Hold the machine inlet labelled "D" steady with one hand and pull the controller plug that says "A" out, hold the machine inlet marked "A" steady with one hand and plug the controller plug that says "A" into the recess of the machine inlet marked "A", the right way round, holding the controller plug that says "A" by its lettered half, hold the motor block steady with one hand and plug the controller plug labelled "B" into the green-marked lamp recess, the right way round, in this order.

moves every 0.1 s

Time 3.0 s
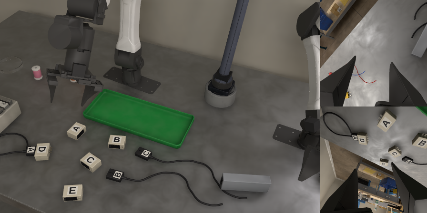C543 R444651419478584450594532512075 L585663362460576449477545586075

R500500500500500500489 L500500500500500500461
R499497501500502500500 L498494501499501499500
R499493501501504499500 L495486503497504497500
R497490501501510497500 L487478506494508493500
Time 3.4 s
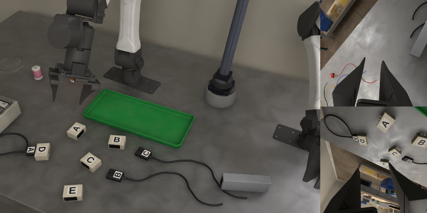C543 R444650419478584451595530509064 L584661364460577450481547586036

R492491499500517496500 L477476509490512489500
R491498497499523495500 L464477513485516487500
R489504495499527494500 L455479515482518487500
R488509493498529494500 L449486518480519488500
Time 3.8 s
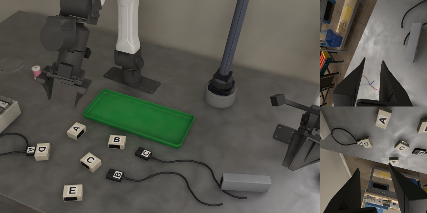C543 R440650417470586458595523479064 L569654370461574445512563576036

R487511491497530494500 L446497522480518489500
R487513490496530495500 L445502526480517493500
R486514489495531496500 L444504529480516496500
R486516490495531497500 L445506531481515498500
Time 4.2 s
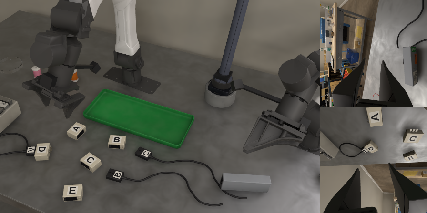C543 R436656414461586468580514442064 L546653380451560437535580549036

R486518491495530498500 L445506533482515500500
R486520493495530498500 L445508536484514503500
R485522495494530499500 L444510539485513505500
R485523495494530500500 L442508543487512507500
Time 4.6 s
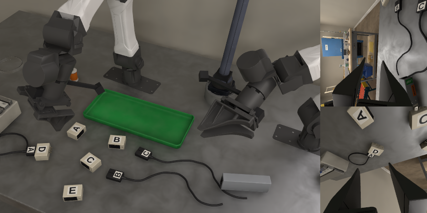C543 R432663412453586479551507414064 L524655394436543436538590523036

R485524494494529500500 L442504544488511509500
R486526494494528501500 L443505545491511510500
R486528494493527502500 L445506544493511510500
R487527495494524502500 L453506538494509509500
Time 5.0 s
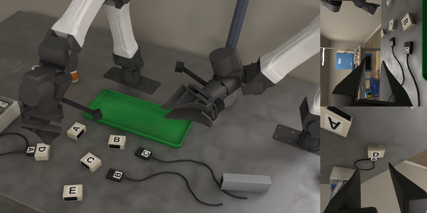C543 R427672408446583489516497401064 L503658411423528443529595508036

R489525497495520502500 L462505529496506508500
R492521499497514502500 L472504521497505506500
R494517501499508501500 L481503515498504504500
R495512502500505500500 L489502510499503502500
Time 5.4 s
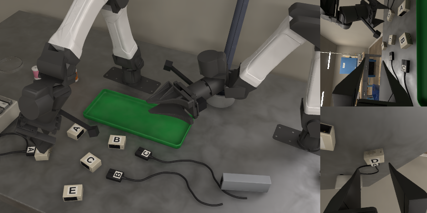C543 R424678407443582494501493400064 L494661418418521446523597504036

R497508502 L493500507
hold
hold
R498506502501501501500
R498512501501500501500
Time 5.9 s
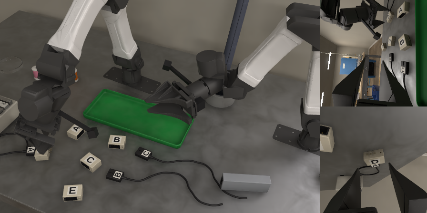C543 R424678407443582494500492400064 L493661419418521447523597504036

R497518501
R499521500502499501500
R501519499
R500515500501499502500
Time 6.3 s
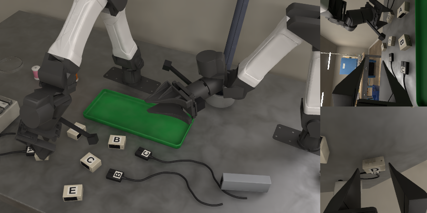C543 R424684406443582494500493400064 L493661419418521447523597504036

R500511500501499501460
R501508501501499500460
R501506501501499500460
R502506501501499500490
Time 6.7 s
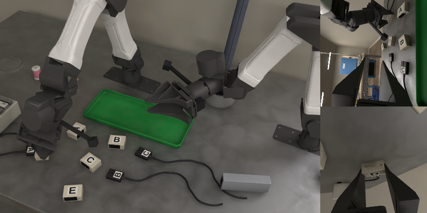C543 R424686406442581493501492400044 L493661419418521447523597504036

R501506501501500500490
R501506502501500500490
R502504501
R503495502500499501500
R505483502498498501500
R510467503496492500500
R516456502495484500500
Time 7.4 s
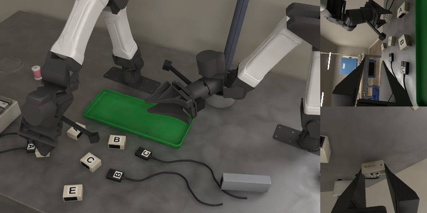C543 R425681407442581489505490401044 L493661419418521447523597504036

R521451501498473499500
R524454501502465498500
R526464502506459497500
R527471501507457497500
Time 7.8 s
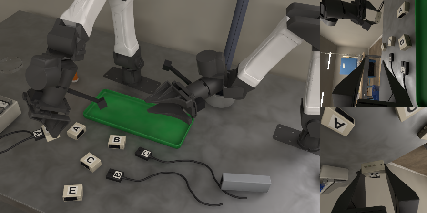C543 R434665408455584469546492412044 L493661419418521447523597504036

R527475502506456497500
R526476503505457498500
R526478504503457499500
R527481504501456499500
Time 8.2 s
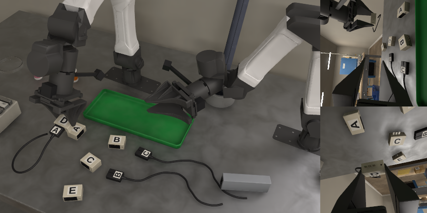C543 R445659411481589459588496452044 L493661419418521447523597504036

R527483505498455499500
R527484506496455499500
R528487507494456498500
R530491509493456497500
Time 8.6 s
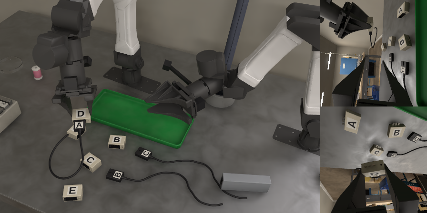C543 R455656414511589456599493511044 L493661419418521447523597504036

R529492510490457496500
R528494512489459495500
R530498513489462492500
R531503514490464489500
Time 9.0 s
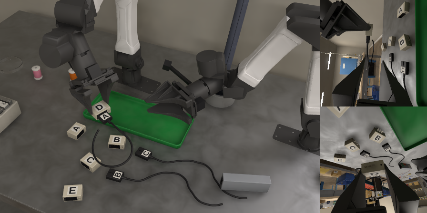C543 R466654418542582460577492563044 L493661419418521447523597504036

R531506514494472488500
R529509512499480489500
R519513507502489492500
R511514502
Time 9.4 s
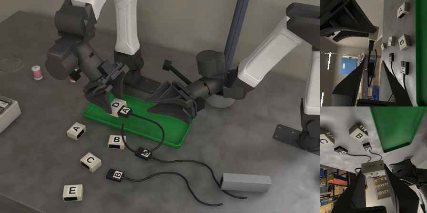C543 R476657423561574472554487583044 L493661419418521447523597504036

R506509500501499497500
R504504499
hold
R504501499
L496499502
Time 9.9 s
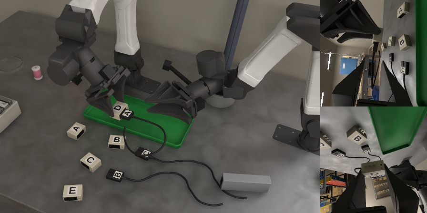C543 R476660423562574473553486584044 L493661419418521447523597504036

L491501497
L485503492500500501500
L480503487
L477502486
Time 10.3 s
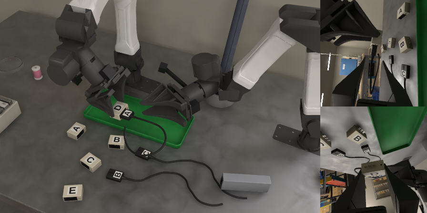C543 R476660423562574473553486584044 L489662416418522447523597504036

L477501486
L478502488499500502500
L482502489
L486503491
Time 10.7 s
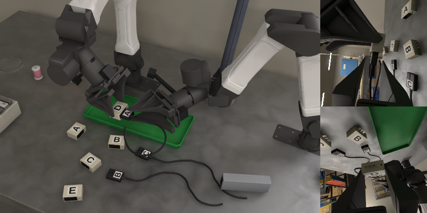C543 R476660423562574473553486584044 L481664412418521446522597503036

L490502493500500500500
L492502496
hold
L497502498500500499500
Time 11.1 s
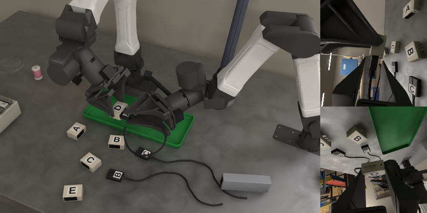C543 R476660423562574473553486584044 L479664410418521446522597503036

hold
hold
R503501499 L498496498501500501464
R503502499 L498491497
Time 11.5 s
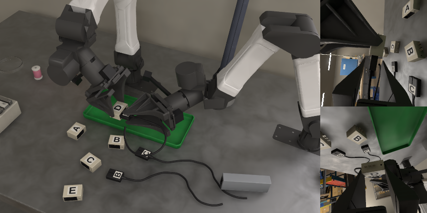C543 R476660423562574473553486584044 L479664410418521446523597503036

L498490497501499502500
hold
hold
R501502500501500499500 L500491495501498502500
R491507506505501504500 L505494483499493500500
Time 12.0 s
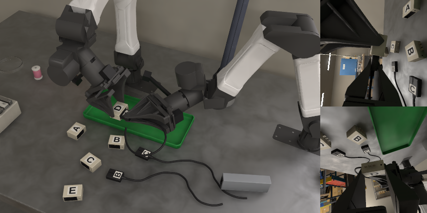C543 R476660423562574473553485583044 L479664410419522446523597504011

R481512514509502510500 L511498468497487498500
R472515520512503516500 L518500456495481496500
R463518526515504520500 L525503445494475495500
R456520531518504524500 L533506437492471493500
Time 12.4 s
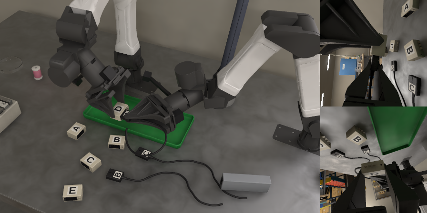C543 R476661423561575474554485583044 L479665409420523445525597504011

R449521537521505527500 L540510431491467491500
R445521541522505528500 L545514425490466489500
R442522544524506530500 L548518421489465488500
R442522544 L548520421490464489500
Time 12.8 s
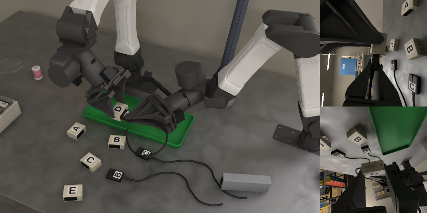C543 R475661423560576474554485583044 L480665408421523444525597503011

R445521542523505529500 L547520426491465491500
R481509523512501511500 L530504457496482497500
R515499501500497495500 L506485504501504504500
R528493490494497487500 L498477523503515507500
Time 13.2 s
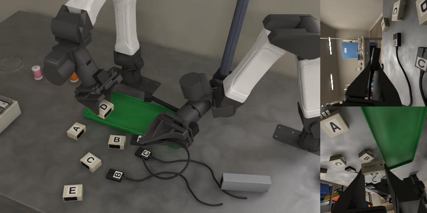C543 R466664429547586481559486579044 L490669394434525429530595505011

R532489485492497485500 L499478525504516508500
R527489485492497487500 L500483524503514507500
R519490488493498491500 L500487520502511506500
R510493492495499495500 L500490513501507504500
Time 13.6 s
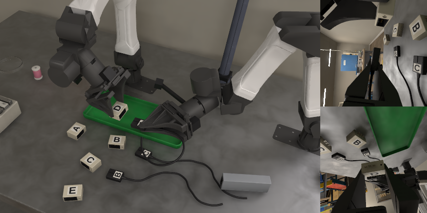C543 R476661424561575475554483583044 L489664403420522444524597504011

R505496495
hold
hold
R493500500503504501500
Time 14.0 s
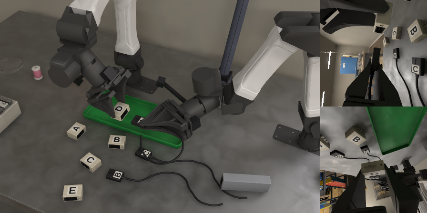C543 R477660423562574474553484583044 L489664404419522446524597504011

R483502501508510503500
R474504498513517506500
R469506493516525509500
R466508489519532511500
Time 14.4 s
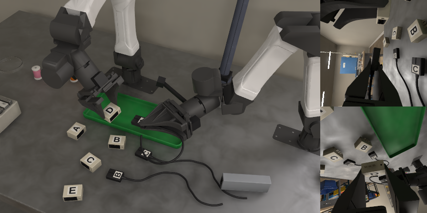C543 R469662423551582475570477567044 L489664404419522446524597504011

R465510487519538512500
R465510487517541512500
R467509488514542512500
R466509487511543513500
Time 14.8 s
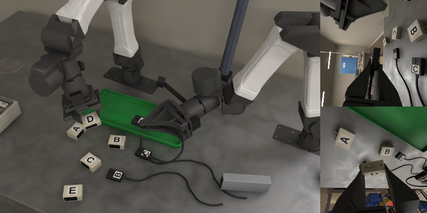C543 R456666418523594476597480515044 L489664404419522446524597504011

R466510487508544513500
R466510487505545513500
R466510487502545513500
R468512488499545513500
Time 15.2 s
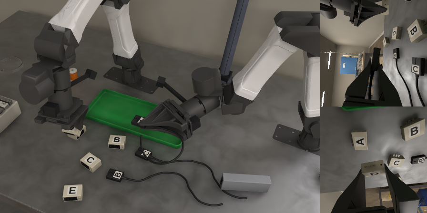C543 R444670414492598480589498455044 L489664404419522446524597504011

R469515490497545514500
R469516490495544514500
R470518491493543514500
R473520491490541514500
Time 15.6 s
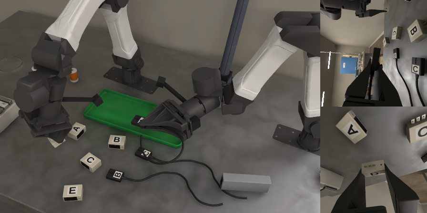C543 R432675409463592486548505412044 L489664404419522446524597504011

R478522491489537513500
R482523494490530511500
R486523496491523510500
R491522498494515507500
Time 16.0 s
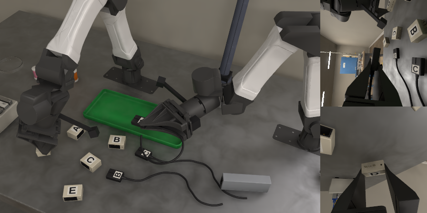C543 R425683406445583492506495400044 L489664404419522446524597504011

R496518499497508504500
R498512499
R500507500
hold
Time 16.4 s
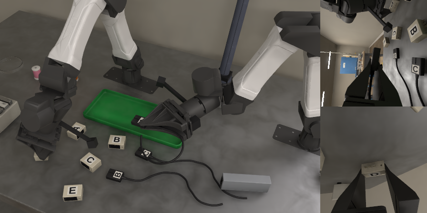C543 R423686406442581493500492400044 L489664404419522446524597504011

hold
R501505501501500500520
R501502501
R502492501500501498500
R504482502498502495500
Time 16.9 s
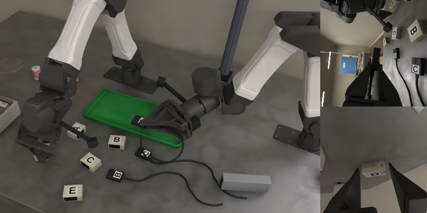C543 R424686406442582494499493400064 L489664404419522446524597504011

R510474505497504488500
R513471511496507480500
R514477517496511473500
R516485522496513468500
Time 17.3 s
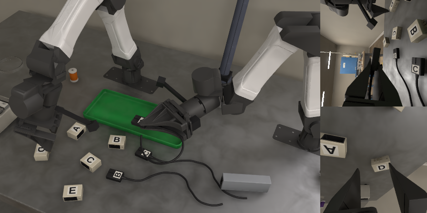C543 R429679411465594497489493401064 L489664404419522446524597504011

R519491525495515465500
R520495525494517465500
R518497523493518467500
R516501520493518470500
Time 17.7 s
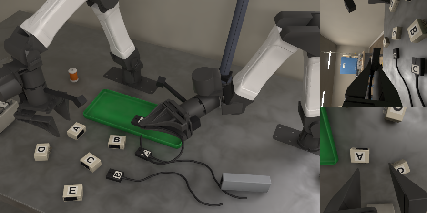C543 R436676421510599492466496406064 L489664404419522446524597504011

R514504517493517474500
R511506513494514480500
R508508508496510486500
R506509505497507491500
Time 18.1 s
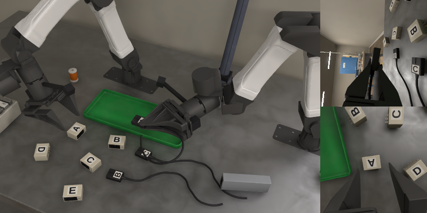C543 R440678427533592480449500414064 L489664404419522446524597504011

hold
R502504501500502497500
hold
hold
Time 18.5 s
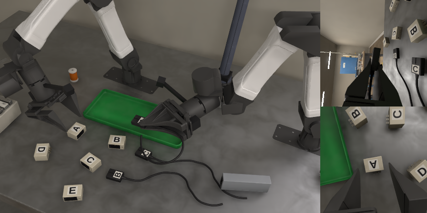C543 R441679427536591479447501415064 L489664404419522446524597504011

R503506498
R505511497500500499500
R505517498501500499500
R506519498
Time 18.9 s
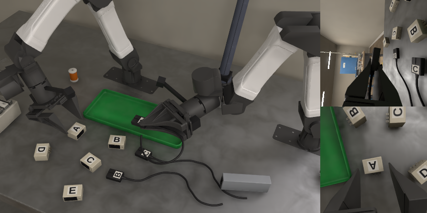C543 R441682427536591478447501415064 L489664404419522446524597504011

R505517499502500499500
R504514500
R503510501
R503509502502500499460
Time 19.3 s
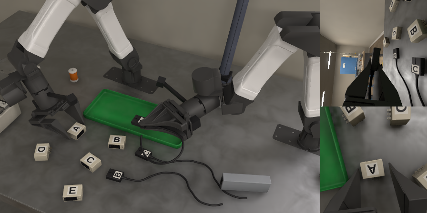C543 R442686426536591479447501415064 L489664404419522446524597504011

R503506501502500499460
R502505501502500499460
R502504501501500500490
R502504501501500500490
R502504501501500500490
R502502501
R502492500500500500500
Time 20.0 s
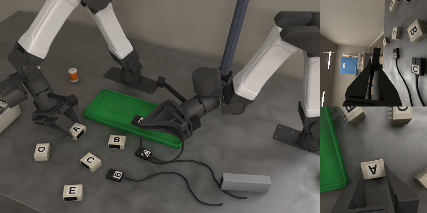C543 R443687426536591479447502415044 L489664404419522446524597504011

R503480498499500500500
R510466496499500499500
R518457493498500498500
R535456492499500495500
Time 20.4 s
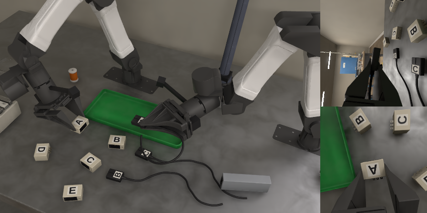C543 R447677426539590480448504415044 L489664404419522446524597504011

R549460491501500492500
R556467490502500491500
R556476490502500492500
R549483491502500493500
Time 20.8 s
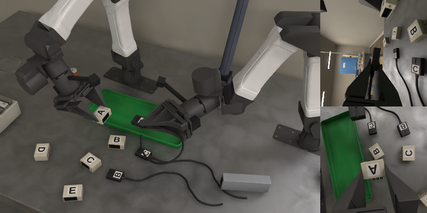C543 R466665422547586482449510415044 L489664404419522446524597504011

R541487491501500495500
R529491492501500497500
R519494494500500498500
R511496497
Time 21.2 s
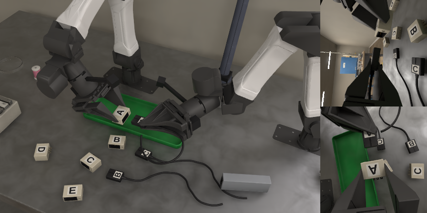C543 R478662419551585484450514415044 L489664404419522446524597504011

hold
hold
hold
L498497503500500502500
L496500503
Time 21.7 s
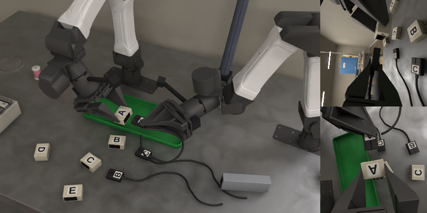C543 R479662419551585484450514415044 L489664404419522446524597504011

L493501504
L492502504500499501500
L492501505
L492501505501499500500
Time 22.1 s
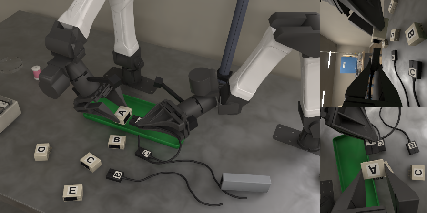C543 R479662419551585484450514415044 L488666405419522445524597504011

L492501504501499500500
L492499503
L494500502
hold
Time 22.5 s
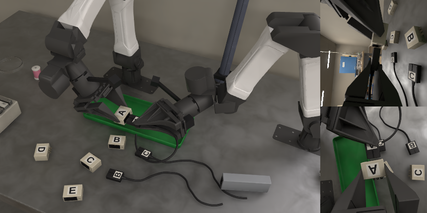C543 R479662419551585484450514415044 L486666406420523445524597505011

L497500502
hold
L497500501
hold
hold
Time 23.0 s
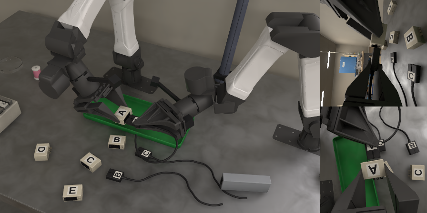C543 R479662419551585484450514415044 L486666406420523445524597505011

L496498501499500500500
L495498501
L495499502
L495501502
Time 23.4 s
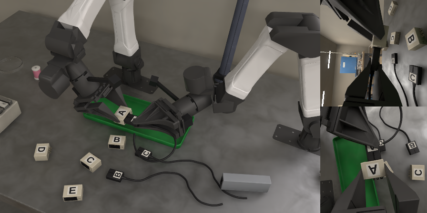C543 R479662419551585484450514415044 L485666406420522445524597504011

L495501502
L495501503
L494501504
L492501505
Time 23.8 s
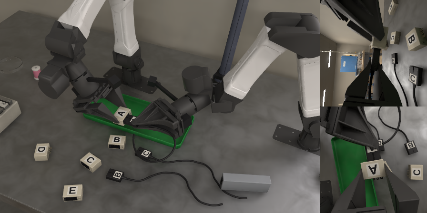C543 R478662418550585484449513415044 L484666406421522443524597504011

L491500506
L491500507
hold
hold
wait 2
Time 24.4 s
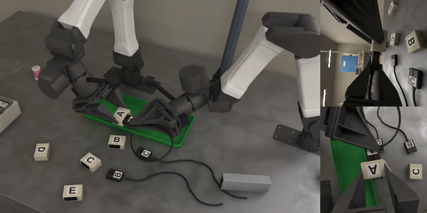C543 R478662418549585484449513415044 L482666407421522443525597504011

R516487498496498491500 L488493522503508504500
R525479495493497486500 L480487540505515507500
R533471492491496481500 L476481554506521509500
R540464490488496477500 L472474568506527511500
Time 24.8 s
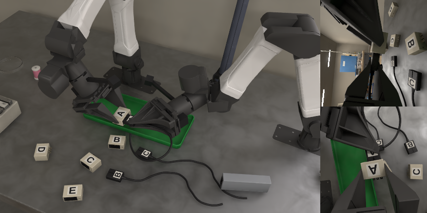C543 R479662418551585484450514415044 L482666408420522445523597505011

R546458488486495473500 L470468579507531514500
R550452486485494470500 L469463588508535516500
R549452486485494470500 L470460589507535515500
L470457589
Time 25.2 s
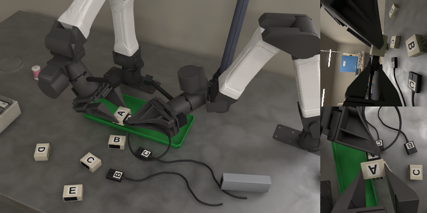C543 R480661418552584483451513414044 L481665409419521445522597505011

L470456585506535514500
R547454486486496471500 L471458579506536513500
R538464488489497477500 L476474562506529510500
R527475491493498484500 L483491543505520506500
R516485495496499491500 L490501522503511502500
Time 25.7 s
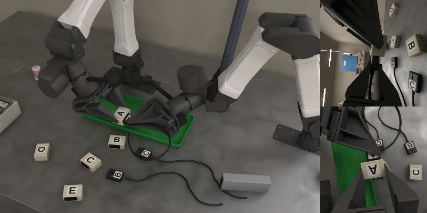C543 R479662418551585483450513414044 L481666408420521444523597504011

R507493500499500496500 L497507506501504499500
R506495501500500497500 L499508503501502499500
L499508503
R507494501
L499508505501503498500
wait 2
R504496501500500498500 L500506502500501499525
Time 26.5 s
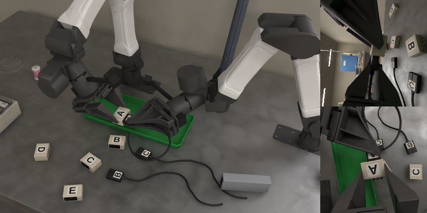C543 R478662418550585483450513414044 L481666407421521443522597504011

R501497501500500499500 L501505499500500499500
R501498501
R502498501500500499500 L502505501
L510503504499501497500
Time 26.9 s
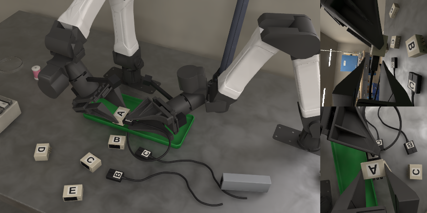C543 R478662418550585483450512415044 L481666407421521442522597504036

R500498501 L520500505496502495500
R494499503500500500500 L532495499492504489500
R487500504500500501500 L539490495488506482500
R478499504 L545489492484509476500
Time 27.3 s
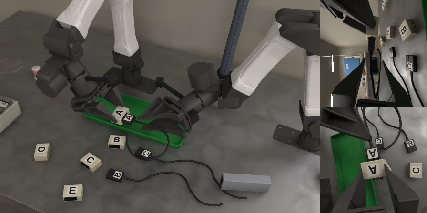C543 R476662419549586483449512415044 L491665407422527444537593493036

R472497503500501501500 L548492488482511471500
R467497505 L549496485481513467500
R463498507499501502500 L548497485482516466500
R461499509499502503500 L545497484484518467500
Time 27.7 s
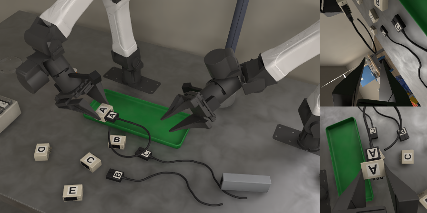C543 R463662421547586482448511415044 L509663402427545449566565463036

R460499510498502504500 L544495483485520468514
R460501511498503504500 L544494484487522469500
R460505511498503505500 L544495485490524471500
R463512512499503505500 L544498484493527472500
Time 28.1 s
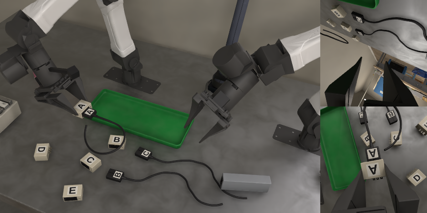C543 R448663426541589478444505417044 L527663396438567459570524433050

R466520513500503505500 L544501482496529473500
R472527511500503503500 L544501481499531477500
R480532508500502502500 L543501481501533481500
R489537507 L541504481504534486500
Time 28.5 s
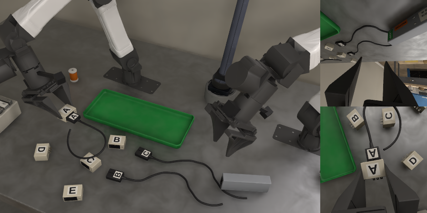C543 R436672429534591476441501420044 L545665388452585480540501408050

R494537505 L538507482506532491500
R498532503 L532513486507527495500
R500525502 L526518491507521498500
R501519502 L516518494505514500500
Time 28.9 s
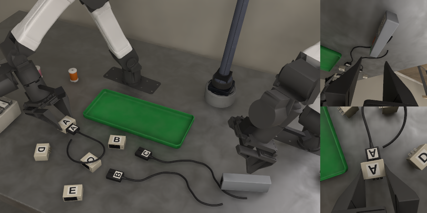C543 R435684430534591476441501420044 L558669382457590504504506400050

R501515502 L509516497503507501500
L504511499
L502507501501501500500
hold
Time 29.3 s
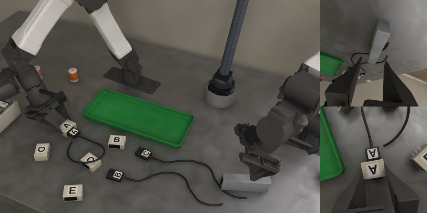C543 R435687430534591476441501420044 L560673382457590508497508400050

hold
R501503502500499499520 L497507500500500499500
L494513501
R501503501500500499500 L493519501499501499500
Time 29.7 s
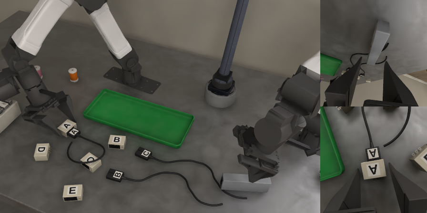C543 R435687430534591476441501419064 L559675381457590508497508400050

R501501500 L493522502
R501491498 L492523501499501499500
R502478495499500500500 L493522500
R506465489496494503500 L496519499
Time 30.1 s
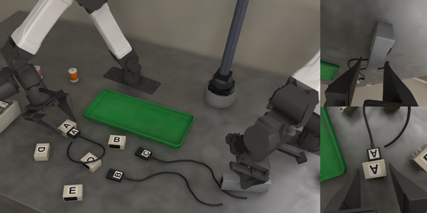C543 R436684430536591477441503419064 L556682381457590507496506400050

R513458482493485505500 L498516500500500499500
R519464477490474507500 L500512501
R522475476488465509500 L500510501500500499460
R523483478487460510500 L501507501500500499460
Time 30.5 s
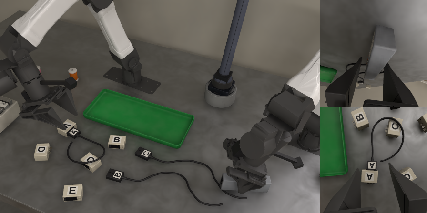C543 R442672422535591478470489405064 L555686381457590507496506400046

R522487480487458510500 L501505501500500499460
R522492482488458510500 L501503502501500499475
R521495482488457509482
R520496482488458509500
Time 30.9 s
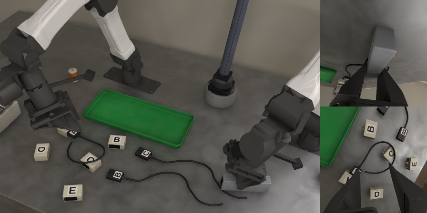C543 R451668414534592480528470409058 L555686381457590507496506400025

R518496482488458509500 L501502502500500499500
R519497482488457509500 L499493501
R519499482488457508500 L497482500499500501500
R518502484488458508500 L493468500500499502500
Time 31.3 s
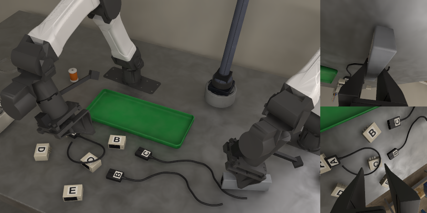C543 R459666407534593483575463446046 L555685382458590508496507400025

R516504485487458508500 L487458499501498504500
R517504483487458508500 L481455496508494505500
R517504481487458508500 L478458495515489506500
R517505481486458508500 L476463497521485507500
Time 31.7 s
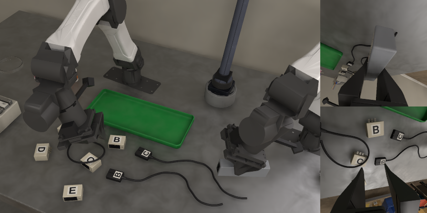C543 R465667401533593484594467503046 L550670381454588514503517402025

R517507483486457507500 L477468498525483507500
R517510484487457507500 L477472499527483507500
R516514485487458507500 L475474499527483507500
R515515485487460506500 L475476499527485507500
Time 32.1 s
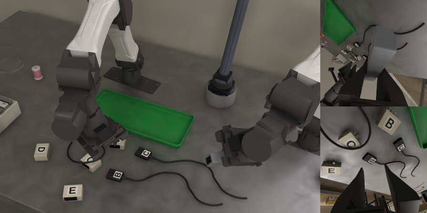C543 R472670395534593486578481560046 L542659381442575531522551417025

R514517487488462505500 L477478498526486507500
R512518490491467505500 L480482497522488506500
R510520492493474504500 L483485496518491505500
R507520495495483503500 L486489495513494505500
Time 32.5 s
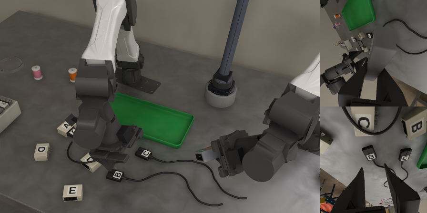C543 R477675390534593487544496590046 L535653381432561541530574440025

R504518498498490502500 L490492495509495504500
R502513500500495501500
L495495498
hold
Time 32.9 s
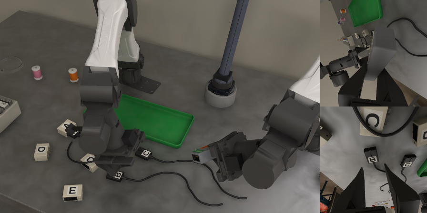C543 R478679389534593487537499593046 L533652380430557542531578446025

hold
R502510501
R503515500501500500500
R504519500 L497496499
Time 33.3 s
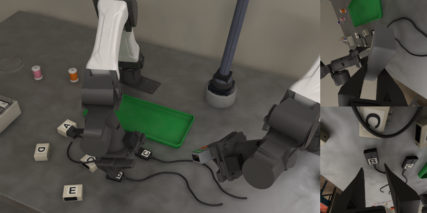C543 R479681389534593487537499593046 L533652380430557542531578446025

R504520501
R504519502501500499500
R503516502
R502513502
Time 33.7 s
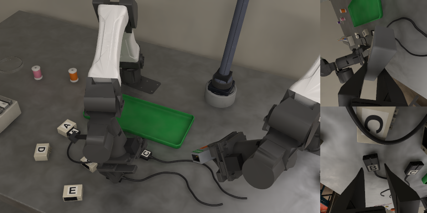C543 R479686389535593487537500593046 L533652380430557542531578446025

R502510502501500500460
R502508502501500500460
R501506502502501500460
R502506502502501499473
hold
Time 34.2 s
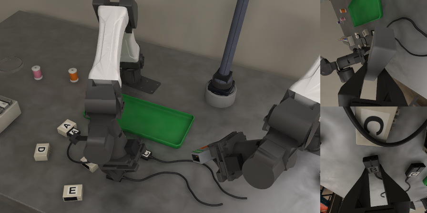C543 R479687389535593486537500593027 L533652380430557542531578446025

R502505502
R502503502
R503492500500500500500
R503478498
R503461496499501500500
R504448493498503501500
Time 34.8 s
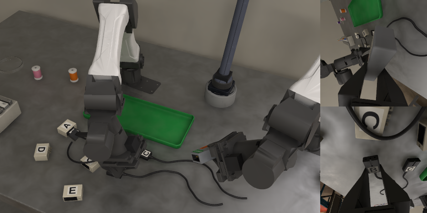C543 R480681389535593488537498593027 L533652380430557542531578446025

R509442490499511501500
R514441487501521502500
R516448484501532501500
R517460484502539500500
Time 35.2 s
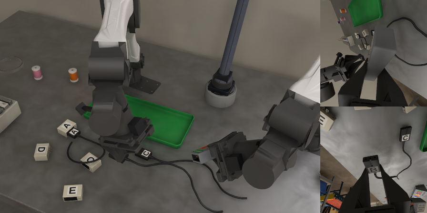C543 R484659384529593479560500580027 L533652380430557542531578446025

R517474484502542498500
R518483484500542496500
R519486485498543493500
R519486485495542491500
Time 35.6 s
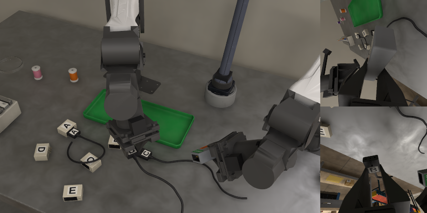C543 R491650378518592465594494533027 L533652380430557542531578446025

R519486485493542489500
R518486486491541487500
R518486488490540485500
R517487489488539483500
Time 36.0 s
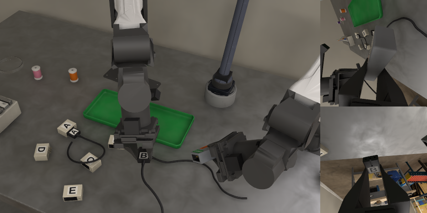C543 R498648373508587451595478478027 L533652380430557542531578446025

R518489489488537481500
R519492490487536480500
R519494491487534479500
R519497494488531478500
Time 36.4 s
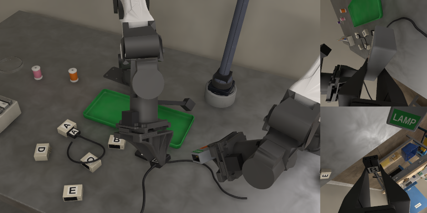C543 R505647369502577436564450442027 L533652380430557542531578446025

R518497496489526480500
R517497498490520483500
R515496500492513488500
R513496501495508493500
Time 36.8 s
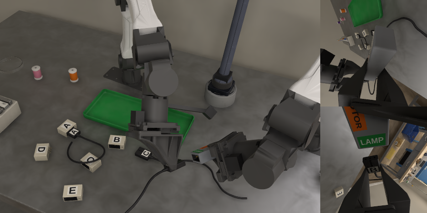C543 R511648368499570429532432434027 L533652380429557542531578446025

hold
hold
R501493500
hold
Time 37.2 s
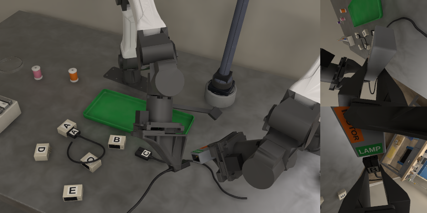C543 R513648368499570428529431433027 L533652380429557542531578446025

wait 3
R503491500497501499500
R506489501
R507490502
R507492503497501500500
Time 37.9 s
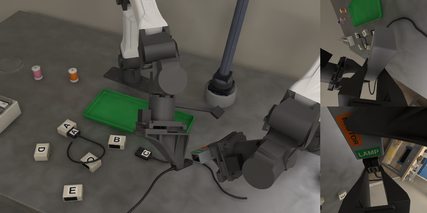C543 R515648369499569428528431433027 L533652380429557542531578446025

R506492502
R505492502496501499500
R503492502
R502493502
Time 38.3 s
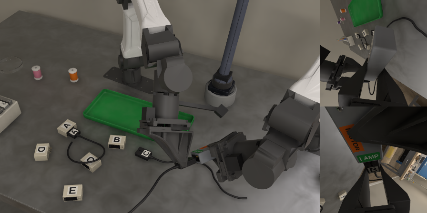C543 R517647370498568427528430434027 L533652380429557542531578446025

R502494501498501500500
hold
hold
hold
R502492500
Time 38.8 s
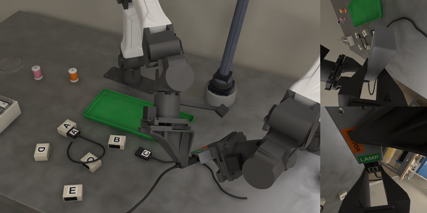C543 R517647370498568426528430434027 L533652380429557542531578446025

R503490500
R504491501
R503492502
R503494503
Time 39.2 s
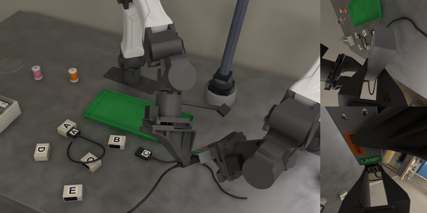C543 R518647370498568427528430434027 L533652380429557542531578446025

R503495504499500499500
R504497505
R506497505
R507497505
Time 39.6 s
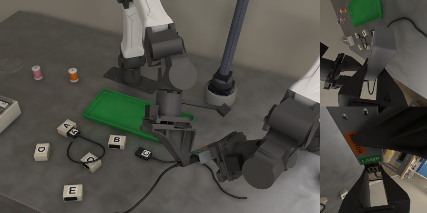C543 R518647371497568426527430434027 L533652380430557542531578446025

R508496505
hold
hold
R508494503499499498500
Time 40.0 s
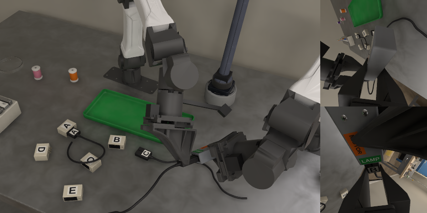C543 R518647371496567426527430434027 L533652380430557542531578446025

R508492502498499498500
R508491501497498497500
R509491500497498497500
R510491501
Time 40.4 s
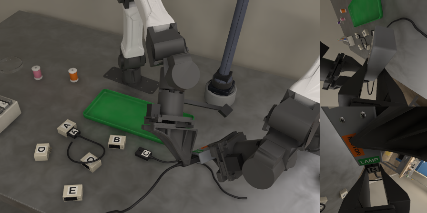C543 R519647371496567426527429435027 L533652380430557542531578446025

R510491501498497496500
R513491502498496496500
R515491502498496496500
R516491503498495495500
R516492503
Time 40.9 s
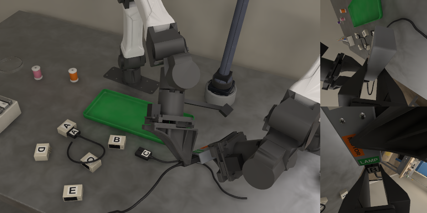C543 R520647371497567426527429435027 L533652380430557543531578446025

R514492503498496496500
hold
hold
hold
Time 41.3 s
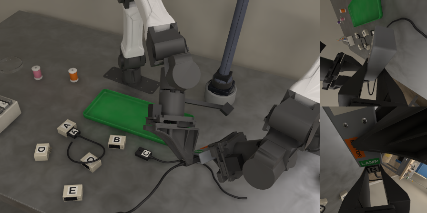C543 R520647371498567426527429435027 L533652380430557542531578446025

hold
hold
R532495515502489493500 L486493486494500509500
R552498529507480489500 L477489475486500515500
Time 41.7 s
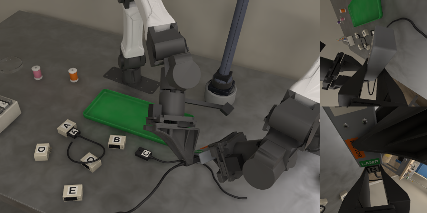C543 R521647371499567426527429435027 L533652380430557542531578446025

R569501543511473485500 L468484466481501520500
R586503556515466481500 L460479459476501525500
R599505568519459477500 L455474451471501529500
R608507577522454474500 L451470444467501532500
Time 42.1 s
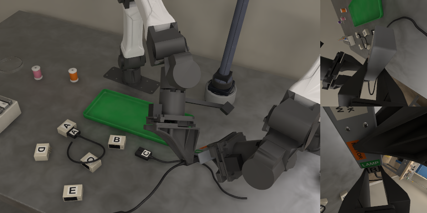C543 R523646372502568426528429435027 L532652380428556542529579445025

R610506580520454476500 L451470445467501532500
R610504580518455477500
R609505581519456478500
R605507579519459478500 L454472447468502530500
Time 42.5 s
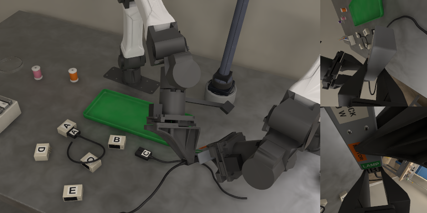C543 R523646372502567426529429436027 L531652379428555542529579445025

R584509561516467482500 L463478457474501524500
R559511540512476487500 L473486469482501517500
R532509522508487493500 L485492482490500509500
R509507508503496498500 L495496493497500503500
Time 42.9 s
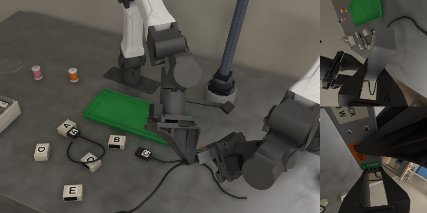C543 R522647372500567426528429435027 L532652380429556542530579446025

R505505506502497499500 L496497495498499502500
R505504505 L495496495
hold
hold
R502502503501499499519 L496496497498500502500
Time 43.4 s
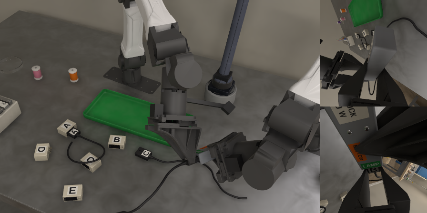C543 R521647372500567426527429435027 L533652380429557543531579446025

R498501500500500500500 L498497499500500501500
R499501500500500500500
R500500502
R498498505500499500500
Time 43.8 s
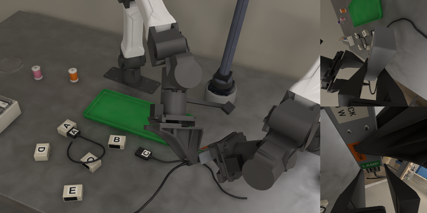C543 R521647372499567426527429435046 L533653380430557543531579447025

R495494509500498500500 L499497498
R489489513 L505498499498500501500
R483484515 L512501499496501499500
R478483520 L520501500492502498500
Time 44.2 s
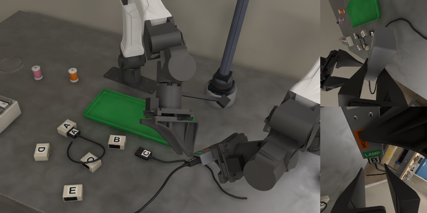C543 R517644375500567426528429435046 L535654380431559542532577445025

R475484523501499501500 L525501502488504498500
R473487525502498503500 L526501504483508498500
R472489524503496504529 L524504506479511497500
R471491524503495505500 L521507503477512495500
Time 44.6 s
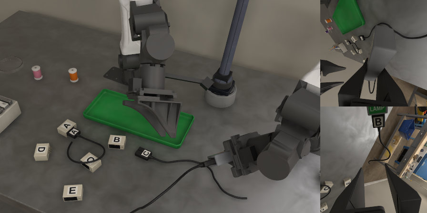C543 R507638383499568427531430435059 L544657380438571534529561426025

R470492524503494506500 L519509502477512495500
R470495524504492507500 L518511501477512495500
R470497524505491507500 L519513502477512494500
R471499523505490507500 L517515502478513493500
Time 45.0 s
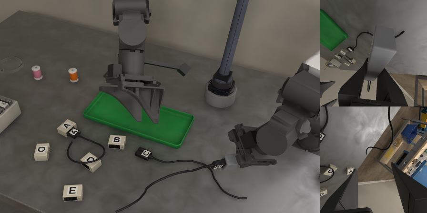C543 R495636391500571430544437436075 L552662381450584519520533408025

R474497522504490507500 L516519501479513493500
R478496519503490506500 L515524501481512494500
R483494515501492505500 L514528500484509496500
R487493510500494503500 L512531501491505498500
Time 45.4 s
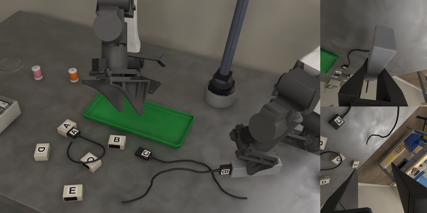C543 R486637398502576435557445439075 L559673381461592504508508401025

R492493507499496502500 L510533502
L506529503499501501500
R498494503 L503523501
L500515498
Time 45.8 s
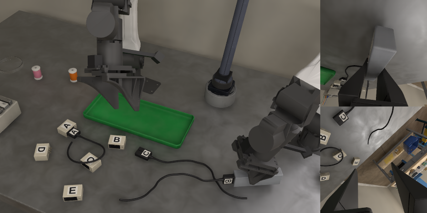C543 R484636400503576435560446440075 L563684383462593503506506400025

L499512497
hold
L499504499
hold
hold
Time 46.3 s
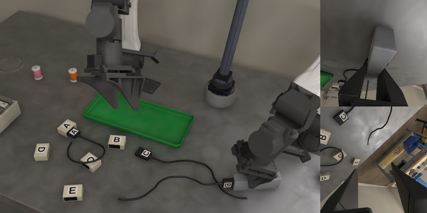C543 R484636400503576435560446440075 L563687382462592503506505400025

L500501500500500501531
hold
L500501500501500500500
L500499500
L499491499500500501500
L498481498499500502500
L498468495
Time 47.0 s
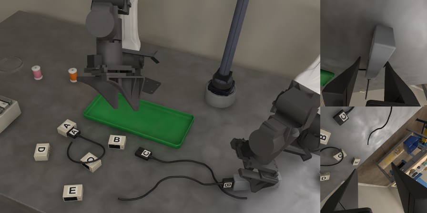C543 R484636400503576435560446440075 L563685382462593503506506400056

L499460493
L503455490
L507454487499499501519
L511457481495494500500
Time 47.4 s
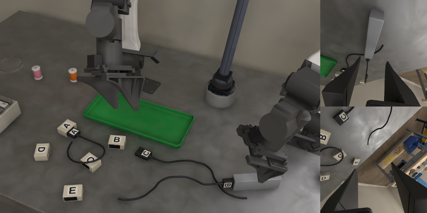C543 R484636400503576435560446440075 L564669379461592502507505400056

L512463477490490499500
L510471478487489499500
L505477482487490500500
L503482487490492501500
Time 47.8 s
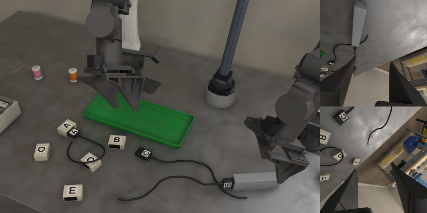C543 R484636400503576435560446440075 L568659371464592484520491402075

L501486491493494501500
hold
L498493497
hold
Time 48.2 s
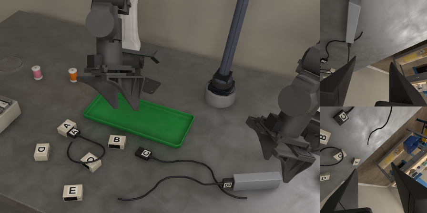C543 R484636400503576435560446440075 L569656369465591478525486404075

L498495498
hold
hold
hold
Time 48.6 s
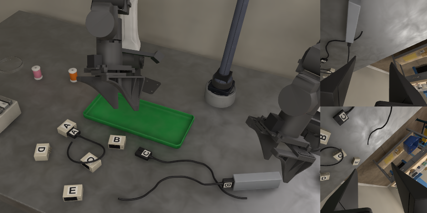C543 R484636400503576435560446440075 L569656369465591478525486404075

hold
hold
hold
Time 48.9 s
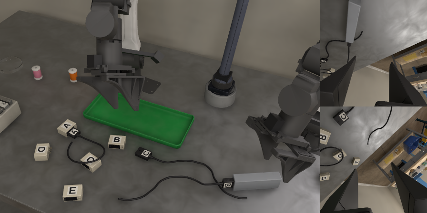C543 R484636400503576435560446440075 L569656369465591478525486404075

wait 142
R501497502500499500500
done
